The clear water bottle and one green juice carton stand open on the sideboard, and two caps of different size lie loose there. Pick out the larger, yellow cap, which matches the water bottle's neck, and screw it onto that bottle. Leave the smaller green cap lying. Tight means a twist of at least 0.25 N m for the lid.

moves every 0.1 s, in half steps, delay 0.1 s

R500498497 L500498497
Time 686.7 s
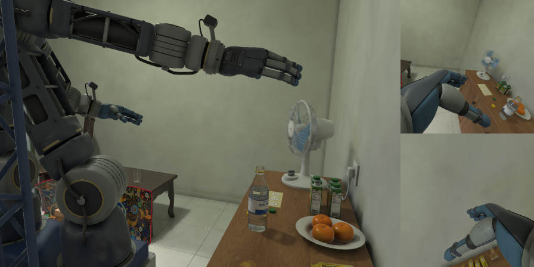C511 R536495394578536551557493418081t513490603i518589604m503590605r489590602e404473389 L440533494587539469468496405081t513510603i518411604m503411605r489410602e382464423

R500494497e500496500 L500494497
R500484497e499484502 L500482497e500484500
R498470499e499470502 L498468499e500470503
R497456497e498462487 L498456499e500460500
R500498497e500494516 L500498497e502494504
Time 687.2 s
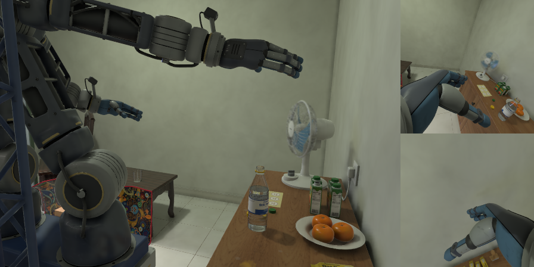C511 R536490394578536551557493418081t513490603i518589604m503590605r489590602e404470389 L440528495587539469468496405081t513510603i518411604m503411605r489410602e382461423

Re502518510 Le500518500
R501512498
hold
hold
hold
hold
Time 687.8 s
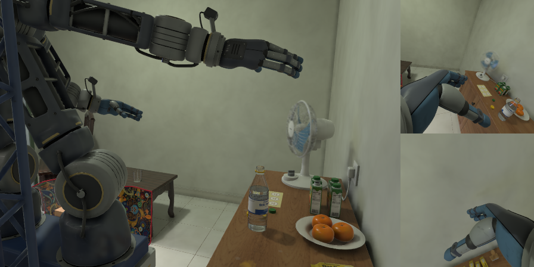C511 R536491394578536551557493418081t513490603i518589604m503590605r489590602e404470389 L440529494587539469468496405081t513510603i518411604m503411605r489410602e382461423

Ri501500500r500491501
Rm501500500r500464495
Ri502500500m502500500r502446473
Rr502455456
Rr502478460
Rr501496477
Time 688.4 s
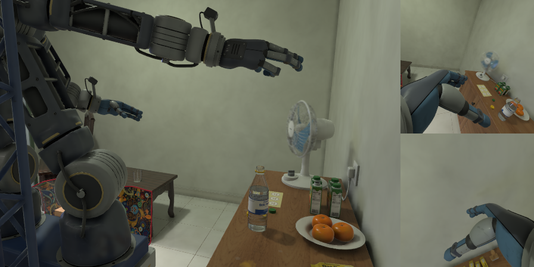C511 R536491394578536551557493418081t513490603i520589604m505590605r491534570e404470389 L440529494587539469468496405081t513510603i518411604m503411605r489410602e382461423

hold
Rt500501500i500499500m500499500r500501497
R504502511497498500500t500505501i500492501m500495500 L501502498
R508506531492496503500 L506508500
R516510555486494507500t500507501m500495500 L514516502500502500500
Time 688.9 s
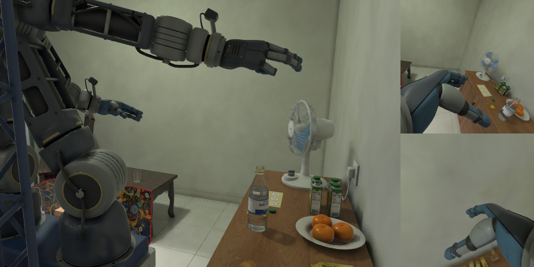C511 R537492396578537551558492419081t513492604i520584605m505587605r491534556e404470390 L441530495587539469468496405081t513510603i518411604m503411605r489410602e382461423

R523514578481492510500m500495500e541482493 L523522501500504497500
R527518589477490512500t500505501i500498500m500498500 L529528503500504497500
R527524591475488510500t500510501i500494500m500495500r500500498 L531534503498504499500
R526526590475488510500t500503500i500498500m500498500r500499500 L533538504501506498500
R521530589477490512500t500498499i500502500m500499500 L535538506501506498500
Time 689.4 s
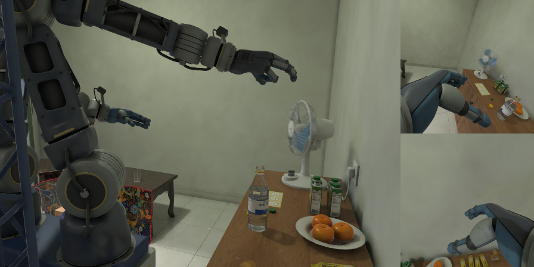C511 R544498419569554548566482427064t513502605i520577605m505581605r491534555e416465388 L448537496586537465464496407081t513510603i518411604m503411605r489410602e385463432

R518534589477490512500t500495499r500500501 L536538504500504497500
R517538585477490512500 L535538506500504497500
R514546583475488510500 L536538504500506497500
R511552580477488509500 L536538504
R508556577478490510500 L535538506498504499500
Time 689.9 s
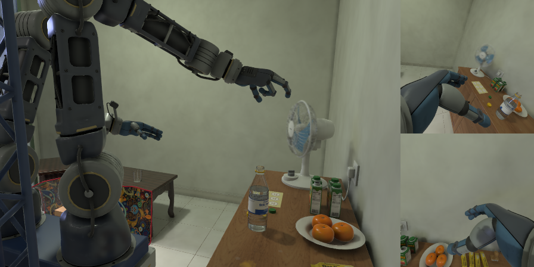C511 R548510443557572540575474439069t513499604i520581605m505581605r491534556e437461391 L458549497585535461459497409081t513510603i518411604m503411605r489410602e390468447

R506560573478490510500 L535538506500506497500
R501564569478490510500 L535538506500506497500
R497568566478490510500 L534538503
R495572561481490510500 L534538503500504497500
R493576560481490510500e583526539 L535536506500506497500e518534544
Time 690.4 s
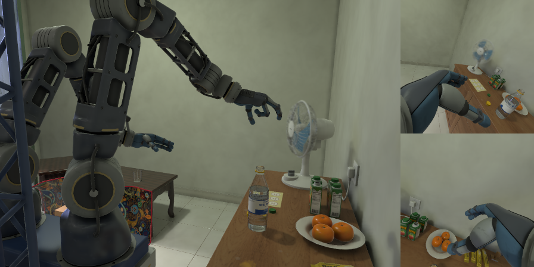C511 R548528463546584528583470453070t513498604i520581605m505581605r491534556e459462399 L468560499584534457455497411081t513510603i518411604m503411605r489410602e397475459

R492580559479490509500 L535538506
R491582553479492509500 L535538506501504498500
R487582552481492510500 L536538504500506497500
R487582549482492509500 L536538504500506497500
R485582545482492509500 L536538504500504497500
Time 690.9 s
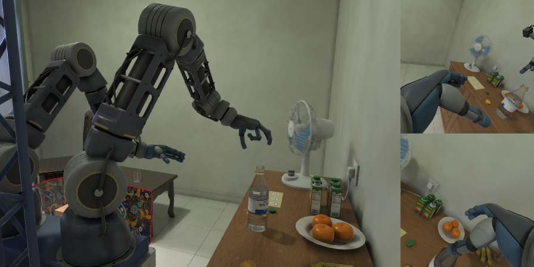C511 R545552478536592514589470466070t513498604i520581605m505581605r491534556e480471412 L478571501582532452451498413081t513510603i518411604m503411605r489410602e403485470

R485578542484492507500 L536538504498504499500
R486572538486492507500 L535538506498506499500
R486568535486492507500 L532536506
R487566534486494507500e532550546 L530534505501504498500
R487564531486494507500 L529530503501504498500
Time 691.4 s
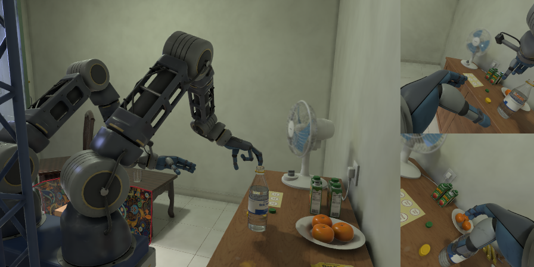C511 R541573489529596502593472477070t513498604i520581605m505581605r491534556e491484428 L488582503580530448447498415081t513510603i518411604m503411605r489410602e410496478

R488554526489496507500 L521522503500504497500
R490540521493496505500 L514514502
R494524510496498502500 L508508499
R497508503
L498498499
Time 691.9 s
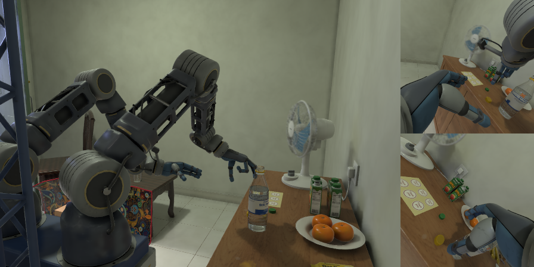C511 R539585495525597495595474482070t513498604i520581605m505581605r491534556e495494437 L493587504579529447444499417081t513510603i518411604m503411605r489410602e414503482

hold
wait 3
R498496496 L497496497
hold
hold
Rt500502500i500499500m500499500
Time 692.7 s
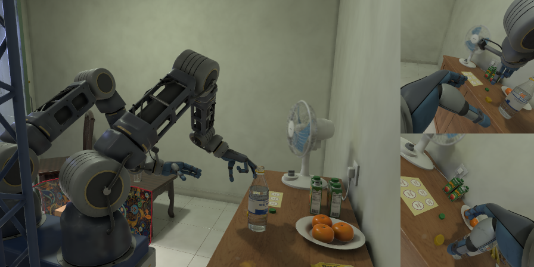C511 R539585495525597495595474482070t513498604i520581605m505581605r491534556e495494437 L492586503579529447445499417081t513510603i518411604m503411605r489410602e413503482

R504512495500498506500t500506500i500490500m500495500
R509528492502498510500
R516546487502496513500t500505500i500496500m500495500
R521558484503496518500t500505500i500497500m500495500
R523564483503496521500m500495500
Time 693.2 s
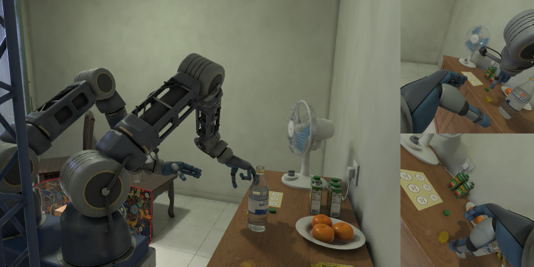C511 R542593493517598497597482484057t513504604i520572605m505575605r491534556e499496436 L492586503579529447445499417081t513510603i518411604m503411605r489410602e413503482

R521564484503496518500t500504500m500499500e544538485
R519562484504496517500t500512500i500494500m500495500r500500498
R517558486503496515500t500501500i501500500m500499500r501500500
R509548489502498510500i500501500r500500501
R504538493r500500501
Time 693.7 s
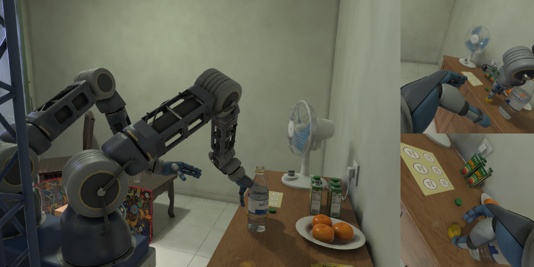C511 R547610489501600499599499487044t513512605i520568606m505570605r492534555e509506433 L492586503579529447445499417081t513510603i518411604m503411605r489410602e413503482

R501526496t500497500
R498516499
R498508499
hold
hold
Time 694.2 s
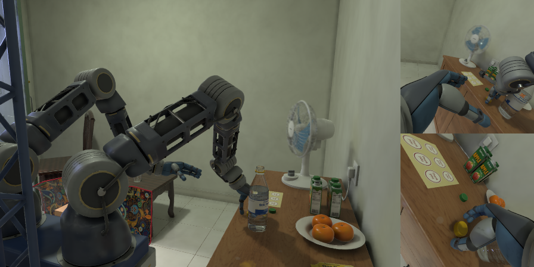C511 R547616489500600500599500487050t513508604i520570606m505571605r492534556e511511434 L492586503579529447445499417081t513510603i518411604m503411605r489410602e414503482

hold
Rt500505500i500495500m500495500
hold
Rt500505500m500495500
Rt500504500i500495500m500495500
Rt500504500i500495500m500495500
Rt500504500i500495500m500495500
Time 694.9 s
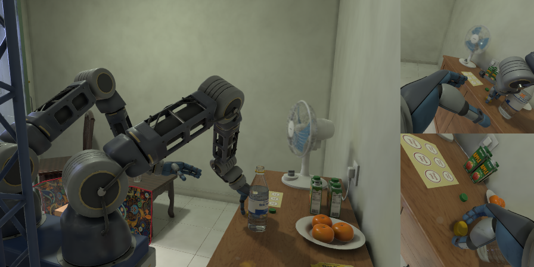C511 R547616489500600500599500487039t513513605i520565606m505565605r492534556e511511434 L492586503579529447445499417081t513510603i518411604m503411605r489410602e414503482

Rt500504500i500494500m500495500
Rt500504500i500494500m500495500
Rt500504500i500494500m500495500
Rt500499500i500499500m500495500
Rt500501500i500498500m500499500
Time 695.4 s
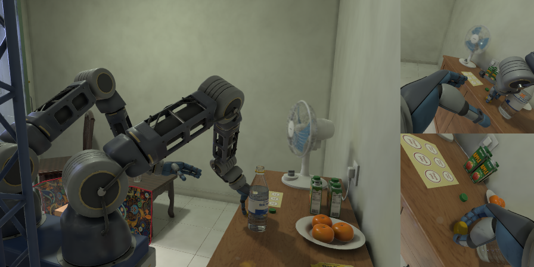C511 R547616489500600500599500487028t513517605i520557606m505558605r492534556e511511434 L492586503579529447445499417081t513510603i518411604m503411605r489410602e414503482

Rt501511497i499494498m500496498r500500499
Rt502521495i499490497m500493497r500500497
Ri499490497
Rt501519495i499490497m500492497
Rt501519495i498489497r500500498
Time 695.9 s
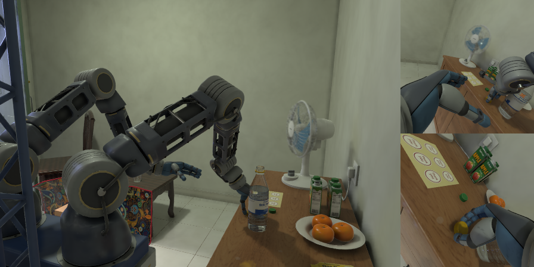C511 R547616489500600500599500487024t513519604i520556605m505556605r492534553e511511434 L492586503579529447445499417081t513510603i518411604m503411605r489410602e414503482

Rt501520495m500491497r500500498
Rt502520494r500500498
Rt502521494r500500498
R498496499r500500498
R498490499r500500498e501494498 Le502500504
R498484499e501488498 Le502498507
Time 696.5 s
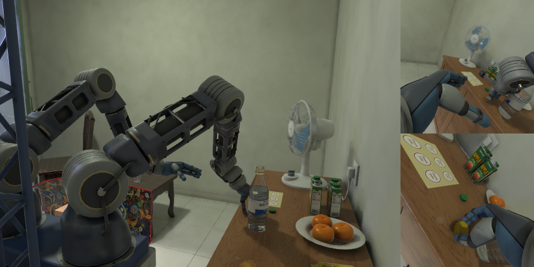C511 R547616489500600500599500487024t512519604i520556606m505556605r492534550e511510434 L492586503579529447445499417081t513510603i518411604m503411605r489410602e414503482

R498478499r500501498e502480501 L498500499e504498511
R498472499e502474501 Le507498514
R498466499e500470500 Le508496515
R498464499e500466500 L500500497e510496513
R498460499r500501499e500464500 Le508496515
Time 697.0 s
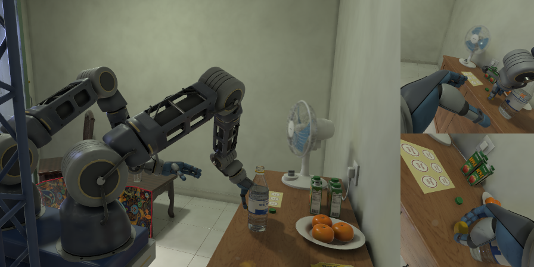C511 R547610489500600500599500487024t512519604i520556605m505556605r492535548e511504434 L492587503579529447445499417081t513510603i518411604m503411605r489410602e415502485

R498458499e500462500 Le508496515
R500458497e500462500 Le507496514
R498460499e499464502 Le508496512
R498464499e500466503 L498498499e507496511
R498468499e502470501 Le505496510
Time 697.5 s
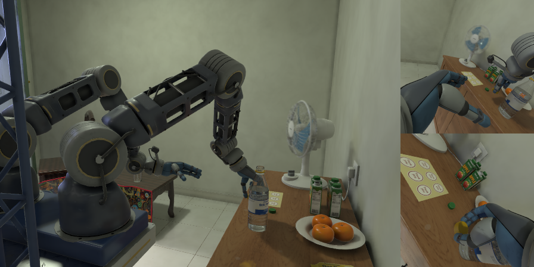C511 R547599489500600500599500487024t512519604i520556605m505556605r492536547e511493433 L492587503579529447445499417081t513510603i518411604m503411605r489410602e417500488

R498472499e502476501 Le503498508
R498478499e500482500 L498498499e503498505
R498486499e500488500 L498496499
R500492497
hold
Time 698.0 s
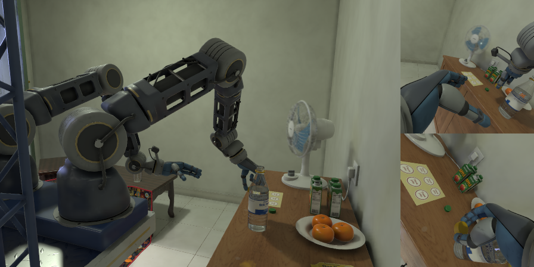C511 R547593489500600500599500487024t512519604i520556605m505556605r492536547e511487434 L492587503579529447445499417081t513510603i518411604m503411605r489410602e418499490

hold
hold
R498482499500496500500 L519500487500502500500
R498462499500490500500 L539504476
R498442499500486500500 L560508464500504497500
R498430499500482500500 L573510457500504497500
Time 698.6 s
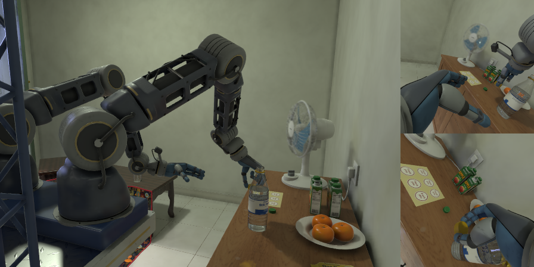C511 R547589489500600500600500490024t512519604i520556605m505556605r492536547e511484432 L497587501579529446444498417081t513510603i518411604m503411605r489410602e421500489

R498426496499480502500 L580512452500504497500
R500428494499478502500 L581510451500506497500
R498436493500476500500t503521494 L580512453
R498444490500474500500 L579512454500504500500
R499446489500474500500e491468458 L570512455500504500500
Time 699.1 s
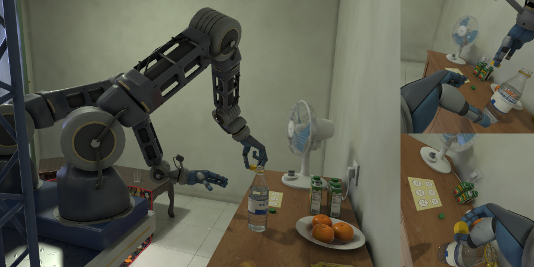C511 R547570488500600500599500510024t512519604i520556606m505556605r492536547e506470423 L518591489577527442440500420081t513510603i518411604m503411605r489410602e433508483

R499450489500476500500 L560510457500502497500
R498460490500480500500 L545508462500502497500
R498470493500484500500 L532508472
R498482496 L516502485
hold
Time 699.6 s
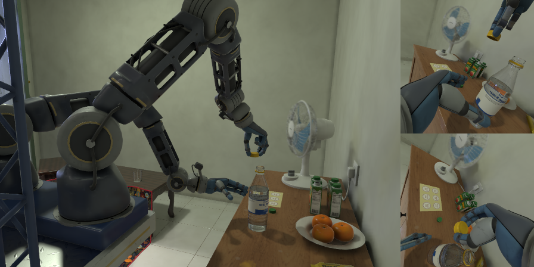C511 R547559486500600499595500531024t513519604i520556606m505556605r492536547e503463413 L534594478576526440438500422081t513510603i518411604m503411605r489410602e442515477

hold
hold
R499498489500492500500 L508504491
R501500477502482501500 L520510483
R501500464503474500500 L526512475
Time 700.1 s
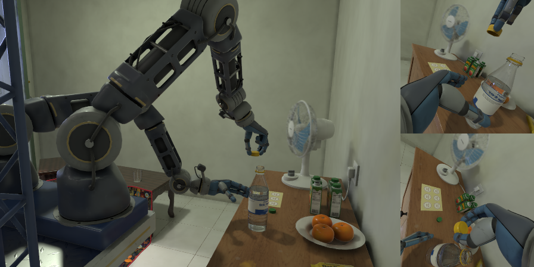C511 R547558484500600499593500536024t513519604i520556606m505556605r492536547e503462412 L536595476576526440438500422081t513510603i518411604m503411605r489410602e443515477

R501500459501470498500 L531510473
R501500456500468500500 L533504470
R501502456500470500500 L532500472
R501506459502478501500 L531498473
R500512463502486501500e508502470 L531498473
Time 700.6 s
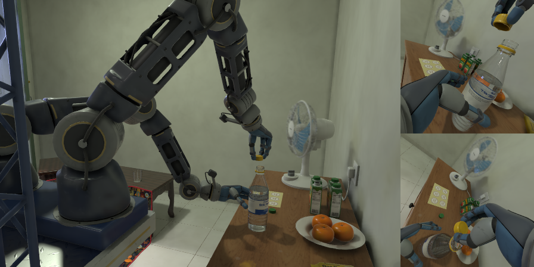C511 R548559473500600500580500560024t513519604i520556606m505556605r492536547e502459401 L545597470576526440438500422081t513510603i518411604m503411605r489410602e449520472

R500512469500494500500e509504477 L526498475
R498508477500498500500 L518496482
R498504487 L509496489
L503498497
hold
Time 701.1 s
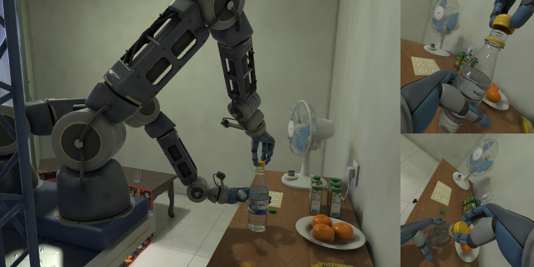C511 R548562468500600501577500564024t513519604i520556606m505556605r492536547e503459396 L550597465576526440438500422081t513510603i518411604m503411605r489410602e452521468

hold
Lt500496501i500505501m500505500r500505500
hold
R498496499 Li500506501m500505500r500505500
Lt500494500i500505500m500505500r500505500
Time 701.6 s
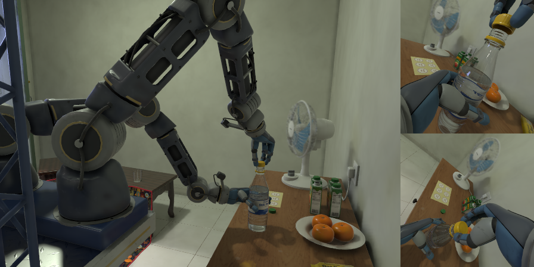C511 R548562468499600501577500564024t513519604i520556606m505556605r492536547e503459396 L550597465576526440438500422079t513507604i518416605m503415605r490414602e452522468

Lt500494500i500505500m500505500r500505500
Li500504500m500505500r500505500
Lt500495500i500505500m500505500r500505500
Lt500494500i500505500m500505500r500505500
Lt500494500m500505500r500505500
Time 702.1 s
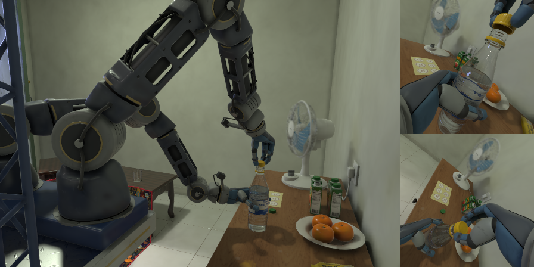C511 R548562468499600501577500564024t513519604i520556606m505556605r492536547e503459396 L550597465576526440438500422064t513499604i518423605m503422605r490422602e452522468

Lt500495500i500505500m500505500r500505500
Lt500495500i500505500m500505500r500501500
Lt500495500i500505500m500505500
Lt499500500i500499500m500505500r500499500
Rt501521494i499489497 Lt500495500i500502500m500501500r500501500
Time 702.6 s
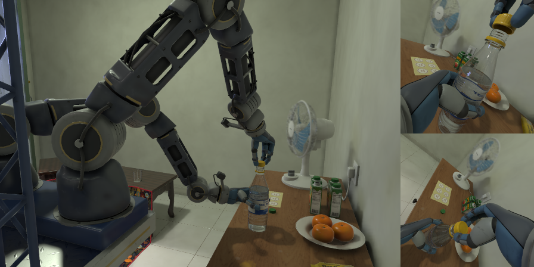C511 R548562468499600501577500564024t513519604i520556606m505556605r492536547e503459396 L550597465576526440438500422053t513494604i518429605m504428605r490424602e452522468

Lt501484499i500508500m500503500r500502500
Lt502474497i500514499m500506499r500504500
Lt501474496i500515499m500507499r500504500
Lt501474495i500516498m500510498r500505500
Lr500505500
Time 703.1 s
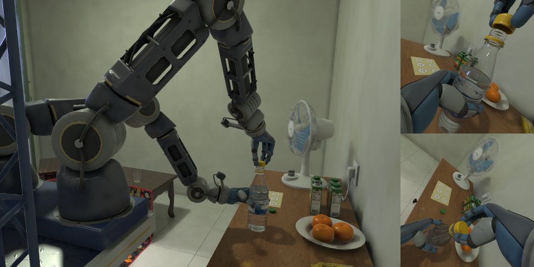C511 R548562468499600501577500564024t512519604i521556606m505556605r492536547e503459396 L550597465576526440438500422047t513489604i518431605m504429605r490426602e452522468

Li499515498r500505500
Lr500505500
hold
R498500499
R500500500
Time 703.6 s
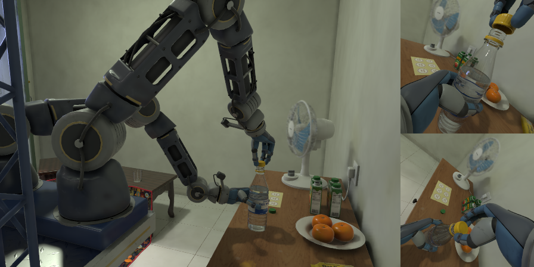C511 R548562468500600501577500564024t512519604i521556606m505556605r492536547e503459396 L550597465576526440438500422044t513488604i517432605m503430605r489427602e452522468

R500502500
R498506499
R498508499
R498508499
R497510497t503523493i498488497m499489496
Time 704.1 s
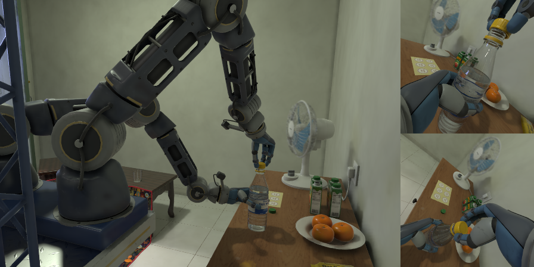C511 R548564468499600501577500564024t512519604i521556606m505556605r492536547e505460396 L550597465576526440438500422044t513488604i517432605m503430605r489427602e452522468

R497508497t504524492i498487496m499489495
Rt504525492
hold
hold
Rt503525491
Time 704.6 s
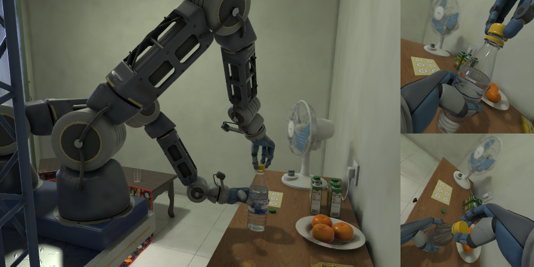C511 R548565468500600501577500564023t513520604i521555606m504555605r492536547e506461396 L550597465576526440438500422044t513488604i517432605m503431605r489427602e452522468

R500502497500504500500
R500502497500526500500
R497502497500554500500
R497502497500580500500e501508545
R498502496500598500500
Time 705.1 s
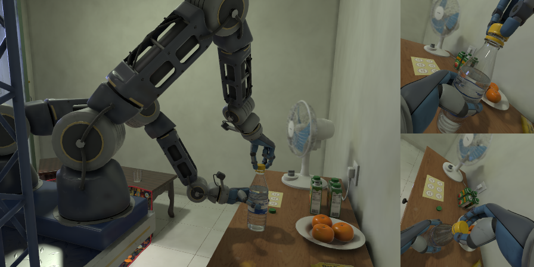C511 R549565468500600501592500540023t513520604i521556606m504556605r492536547e506461398 L550597465576526440438500422044t513487604i517432605m503431605r489427602e452522468

R498502496498604499500
R497502497497604500500e510532569
R495502496499606502500t503525492i497486495
R495502496500606500500
R497502497500606500500
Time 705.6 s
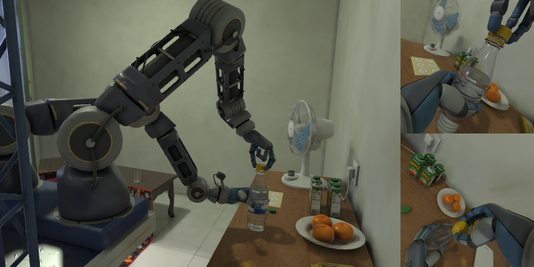C511 R549565467500600501584500446023t513520604i521555605m504556605r492536547e507468415 L550597465576526440438500422043t513487604i517432605m503431605r489428602e452522468

R497502497500606500500 Lt500479496r501505500
R495502496499604502500e525560542
R495502496499604502500
R497502497500606500500
R497502500500602500500
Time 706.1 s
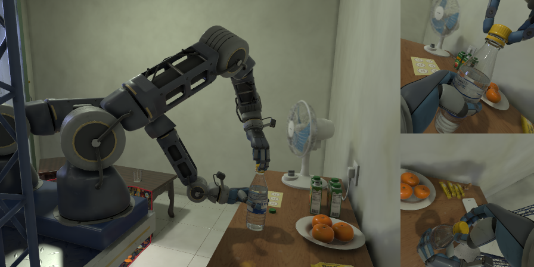C511 R548565467500600500502500400023t512520604i520555605m504555604r492536547e512481427 L550597465576526440438500422041t512486604i517434605m503432605r490429602e452522468

R497502500500580500500
R497502497500556500500
R497502497500530500500
hold
hold
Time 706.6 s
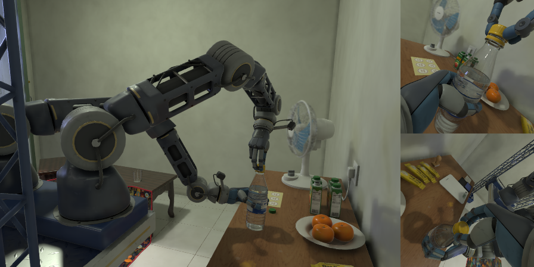C511 R548566467501600500450500414023t512520604i520555605m504555604r492536547e516489429 L550597465576526440438500422041t512486604i517434605m503432605r490429602e452522468

R498500499500498500500t503520495i498490497m501493498
R498498499500494500500t501507499i499497499m500497499
R498498499500494500500t500499500i500501500m500501500
R498498499500490500500t500497500i500503500m499503500
R498498499500468500500t500496500i500505500m500505500
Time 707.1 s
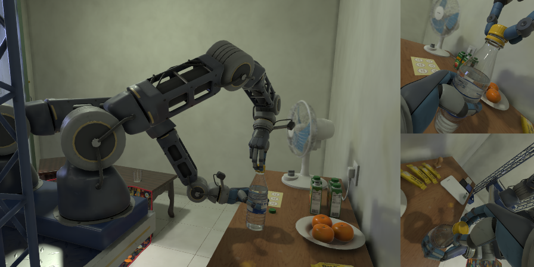C511 R548565467500600499453500412026t513518605i520557605m504556605r492536547e516489429 L550597465576526440438500422041t512486604i517434605m503432605r490429602e452522468

R498498499500444500500t500491499i500512499m500512500r500499504
R498496499500422500500t500493500i500510500m501509501r500498505 Lt502479496r499504499
R498496499500404500500t500497500i500506500r500498506
R498498499500398500500r500499505
R498498499500396500500r500500504
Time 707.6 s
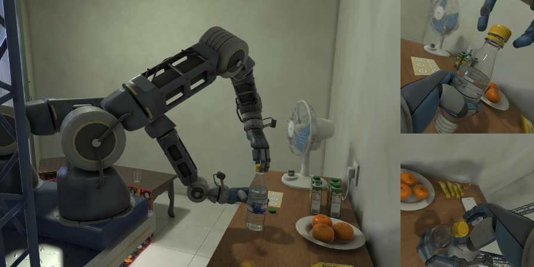C511 R548566467500600500520499402045t512510604i520568605m505567605r492534552e512482428 L550597465576526440438500422041t513486604i517434605m503432605r489429602e452522468

R500496500500396500500e484450454
R500496500500398500500
R498498499500398500500
R498498499502396501500
R498498499502396501500e495468432
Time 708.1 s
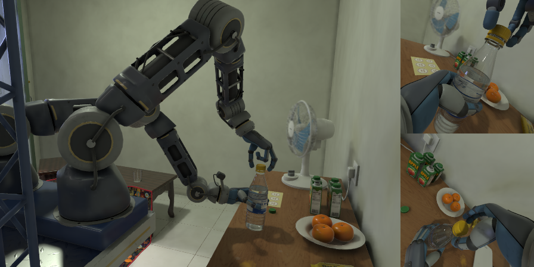C511 R548566467500600500593500463044t512511604i520567605m505567605r492534555e507468416 L550597465576526440438500422041t513486604i517434605m503433605r489429602e452522468

R498498499501402498500
R497498500501424498500
R497498500502450501500
R500496500502476501500e504500480
Lt500479496i501512499r500505500
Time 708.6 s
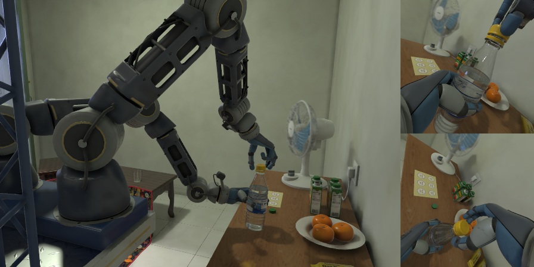C511 R548566468500600500595500533044t512511604i520567605m505567605r492534555e505462402 L550597465576526440438500422041t513486604i517434605m503433605r489430602e452522468

R498498499500500500500
hold
Rt500505500i500495500m500495500
R498500496
R500500494t500505500i500495500m500495500
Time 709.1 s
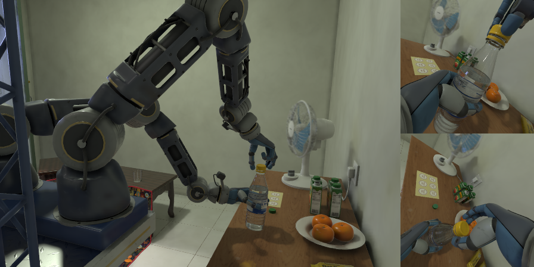C511 R548566468500600500594500533040t513513604i520565605m505565606r492534555e506462401 L550597465576526440438500422041t513486604i518434605m503433605r489430602e452522468

R501500496t500504500i500495500m500495500
Rt500504500i500495500m500495500
Rt500504500i500495500m500495500
Rt500504500i500495500m500494500
Rt500499500i499500500m501494500
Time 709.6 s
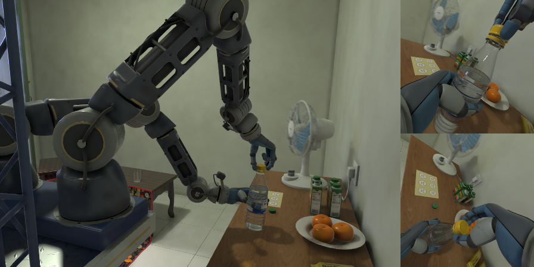C511 R549566467500600500594500533028t513518605i520559605m505558606r492534555e506462400 L550597465576526440438500422041t513486604i518434605m503433605r489430602e452522468

Rt500506499i499497499m500497499
Rt502519495i499491498m500493497r500500498
R497498497500504500500t502526492i499489497m499491495
R497498497500522500500t502524493r500500497
R497498497501546498500t503523493i498487497m500489496
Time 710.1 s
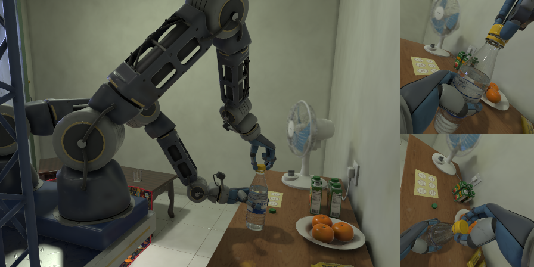C511 R549566467500600500595500530024t512520604i520557605m505556605r492534554e506462401 L550597465576526440438500422041t513486604i518434605m503433605r489430602e452522468

R497498500501574498500i498487496m500489496r500500498e504516548
R497498500500594500500r500500498
R496498499500600500500t505526491i498486496m500488495r500500498
R496498499500602500500t505529489i498485495m500487494r500500498
R496498499500602500500t506532487i497483494m500485493r500500498e517548557
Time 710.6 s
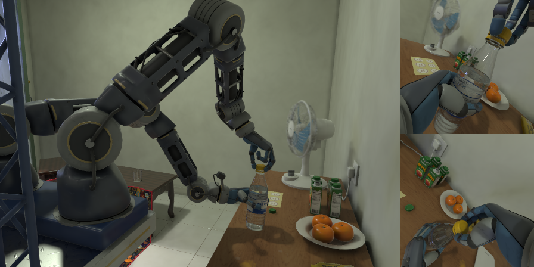C511 R548566467500600501589500454023t511520604i521557605m505555605r492534550e506467414 L550597465576526440438500422041t513486604i518434605m503433605r489430602e452522468

R497498500500602500500m499485493r500501498
R497498500500602500500r500501498
R496498502500600500500
R496498502499588502500
R497498500499576502500t507529489i498484495m500487495r500501499
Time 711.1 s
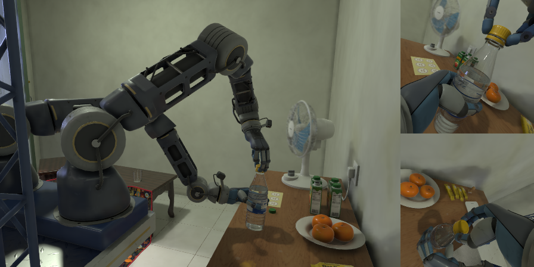C511 R548566468500600500513500401023t510521604i520557605m505555605r492535548e511480427 L550597465576526440438500422041t513486604i518434605m503433605r489430602e452522468

R498498499500566500500t510531487i497483494m499485493
R500498500501556498500t512531487m499484493
R500498500500546500500t513531487m499483492
R498496499500536500500
R498496499500520500500t516531487
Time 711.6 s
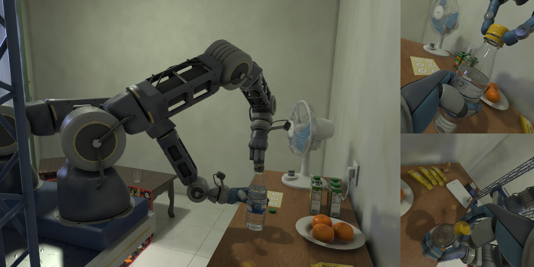C511 R548566468500600499461499408022t505521604i520555605m506557606r492536547e515489430 L550597465575526439437500422040t512486604i518435605m504434605r489430602e452522468

hold
Rt517532486
hold
Rt513525492i498488496m498487495 Lt502484498i499509499m500503500r501504499
R498498499501498498500t505509499i499496499m499495499 Lt501495500i500503500m500501500r500501500
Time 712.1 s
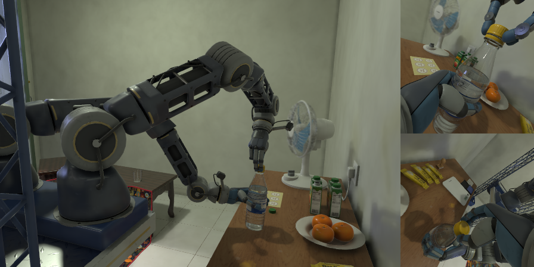C511 R548566468500600499456499410023t506521604i520556605m506557605r492536547e515490430 L550597465575526439437499422039t512486604i518435605m503434605r489430602e452522468

R498498499501494498500t500499500i500501500m500501500 Lt500501500i500499500m500499500r500499500
R498496499500492500500t500497500i500503500m501503500 Lt500503500i500497500m500497500r500496500
R498496499500492500500t500496500i500505500m501505500 Lt499504500i500496500m500495500r500495500
R497498497500492500500t504484499i500517499m500517499r500499504 Lt500516500i500483500m500483500r500486500
R497496497500492500500t506483500i500518500m499519499r500498505 Lt501521499i500478498m500480500r500485500
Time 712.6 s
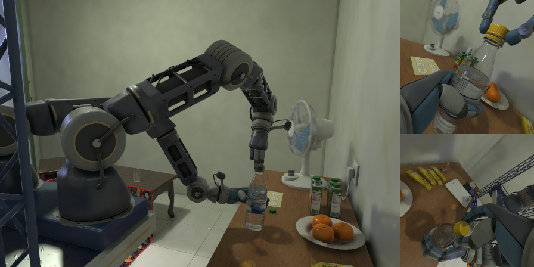C511 R548566468500600499462499407031t505517604i520560605m507561606r492536547e515489430 L550597465575526440438500422049t512492604i518430605m503430605r490426602e452522468

R498488499501494498500t506487500i500513500m499513499r500498506 Lt501522497i500479497
R498476499501494498500t504495500m499504500r500499505 Lt501510498i500488496m500492500r500493500
R498466499500492500500 Li500498499
R498458499500490500500r500500502 Lt500498501i500504502r500498500
R497450497500486500500
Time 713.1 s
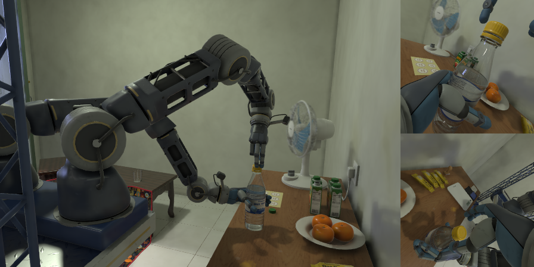C511 R548561468500600500469500405061t512502604i520576605m505576605r492534555e513486429 L550597465576526440438500422081t513512602i518409603m503411605r489410602e452522468

R497442497500480500500 L496498499i500502501
R498438499500476500500 L489496507t500498501
R497436500500474500500 L479496516t500498501
R497444497500476500500 L466498524
R497458497500482500500 L458498530
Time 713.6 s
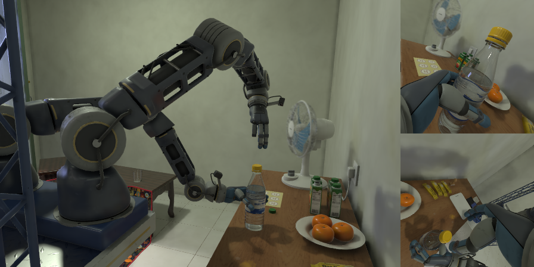C511 R548545468500600500490500401061t512503604i520576605m505576605r492534555e509477427 L547597468576526440438500422081t513510603i518412604m503411605r489410602e451521469

R498476499 L453494534t500501500i500499500
L449490538
L442482543
L441476544
L449476538
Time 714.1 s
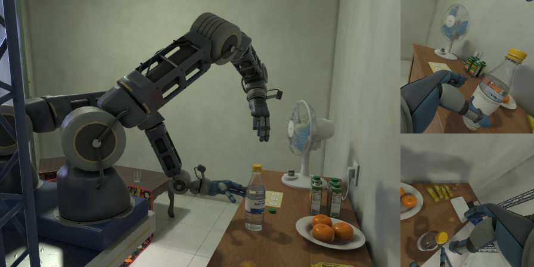C511 R548541468500600500495500400061t512503604i520576605m505576605r492534555e507474426 L533595478576526440438500422081t513511603i518412605m503411605r489410602e444516476

L461482527
L477490515
hold
hold
hold
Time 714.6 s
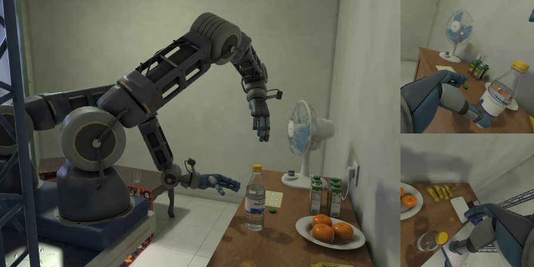C511 R548541468500600500495500400061t512503604i520576605m505576605r492534555e507474426 L527592484576526440438500422081t513511603i518412605m503411605r489410602e438511480

hold
hold
hold
hold
hold
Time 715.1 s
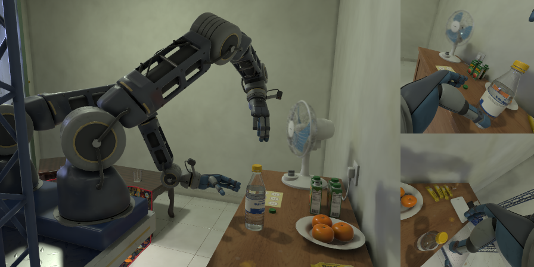C511 R548541468500600500495500400061t512503604i520576605m505576605r492534555e507474426 L527592484576526440438500422081t513511603i518412605m503411605r489410602e438511480

hold
hold
hold
hold
hold
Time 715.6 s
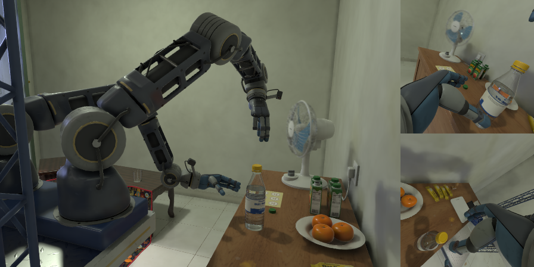C511 R548541468500600500495500400061t512503604i520576605m505576605r492534555e507474426 L527592484576526440438500422081t513511603i518412605m503411605r489410602e438511480

done
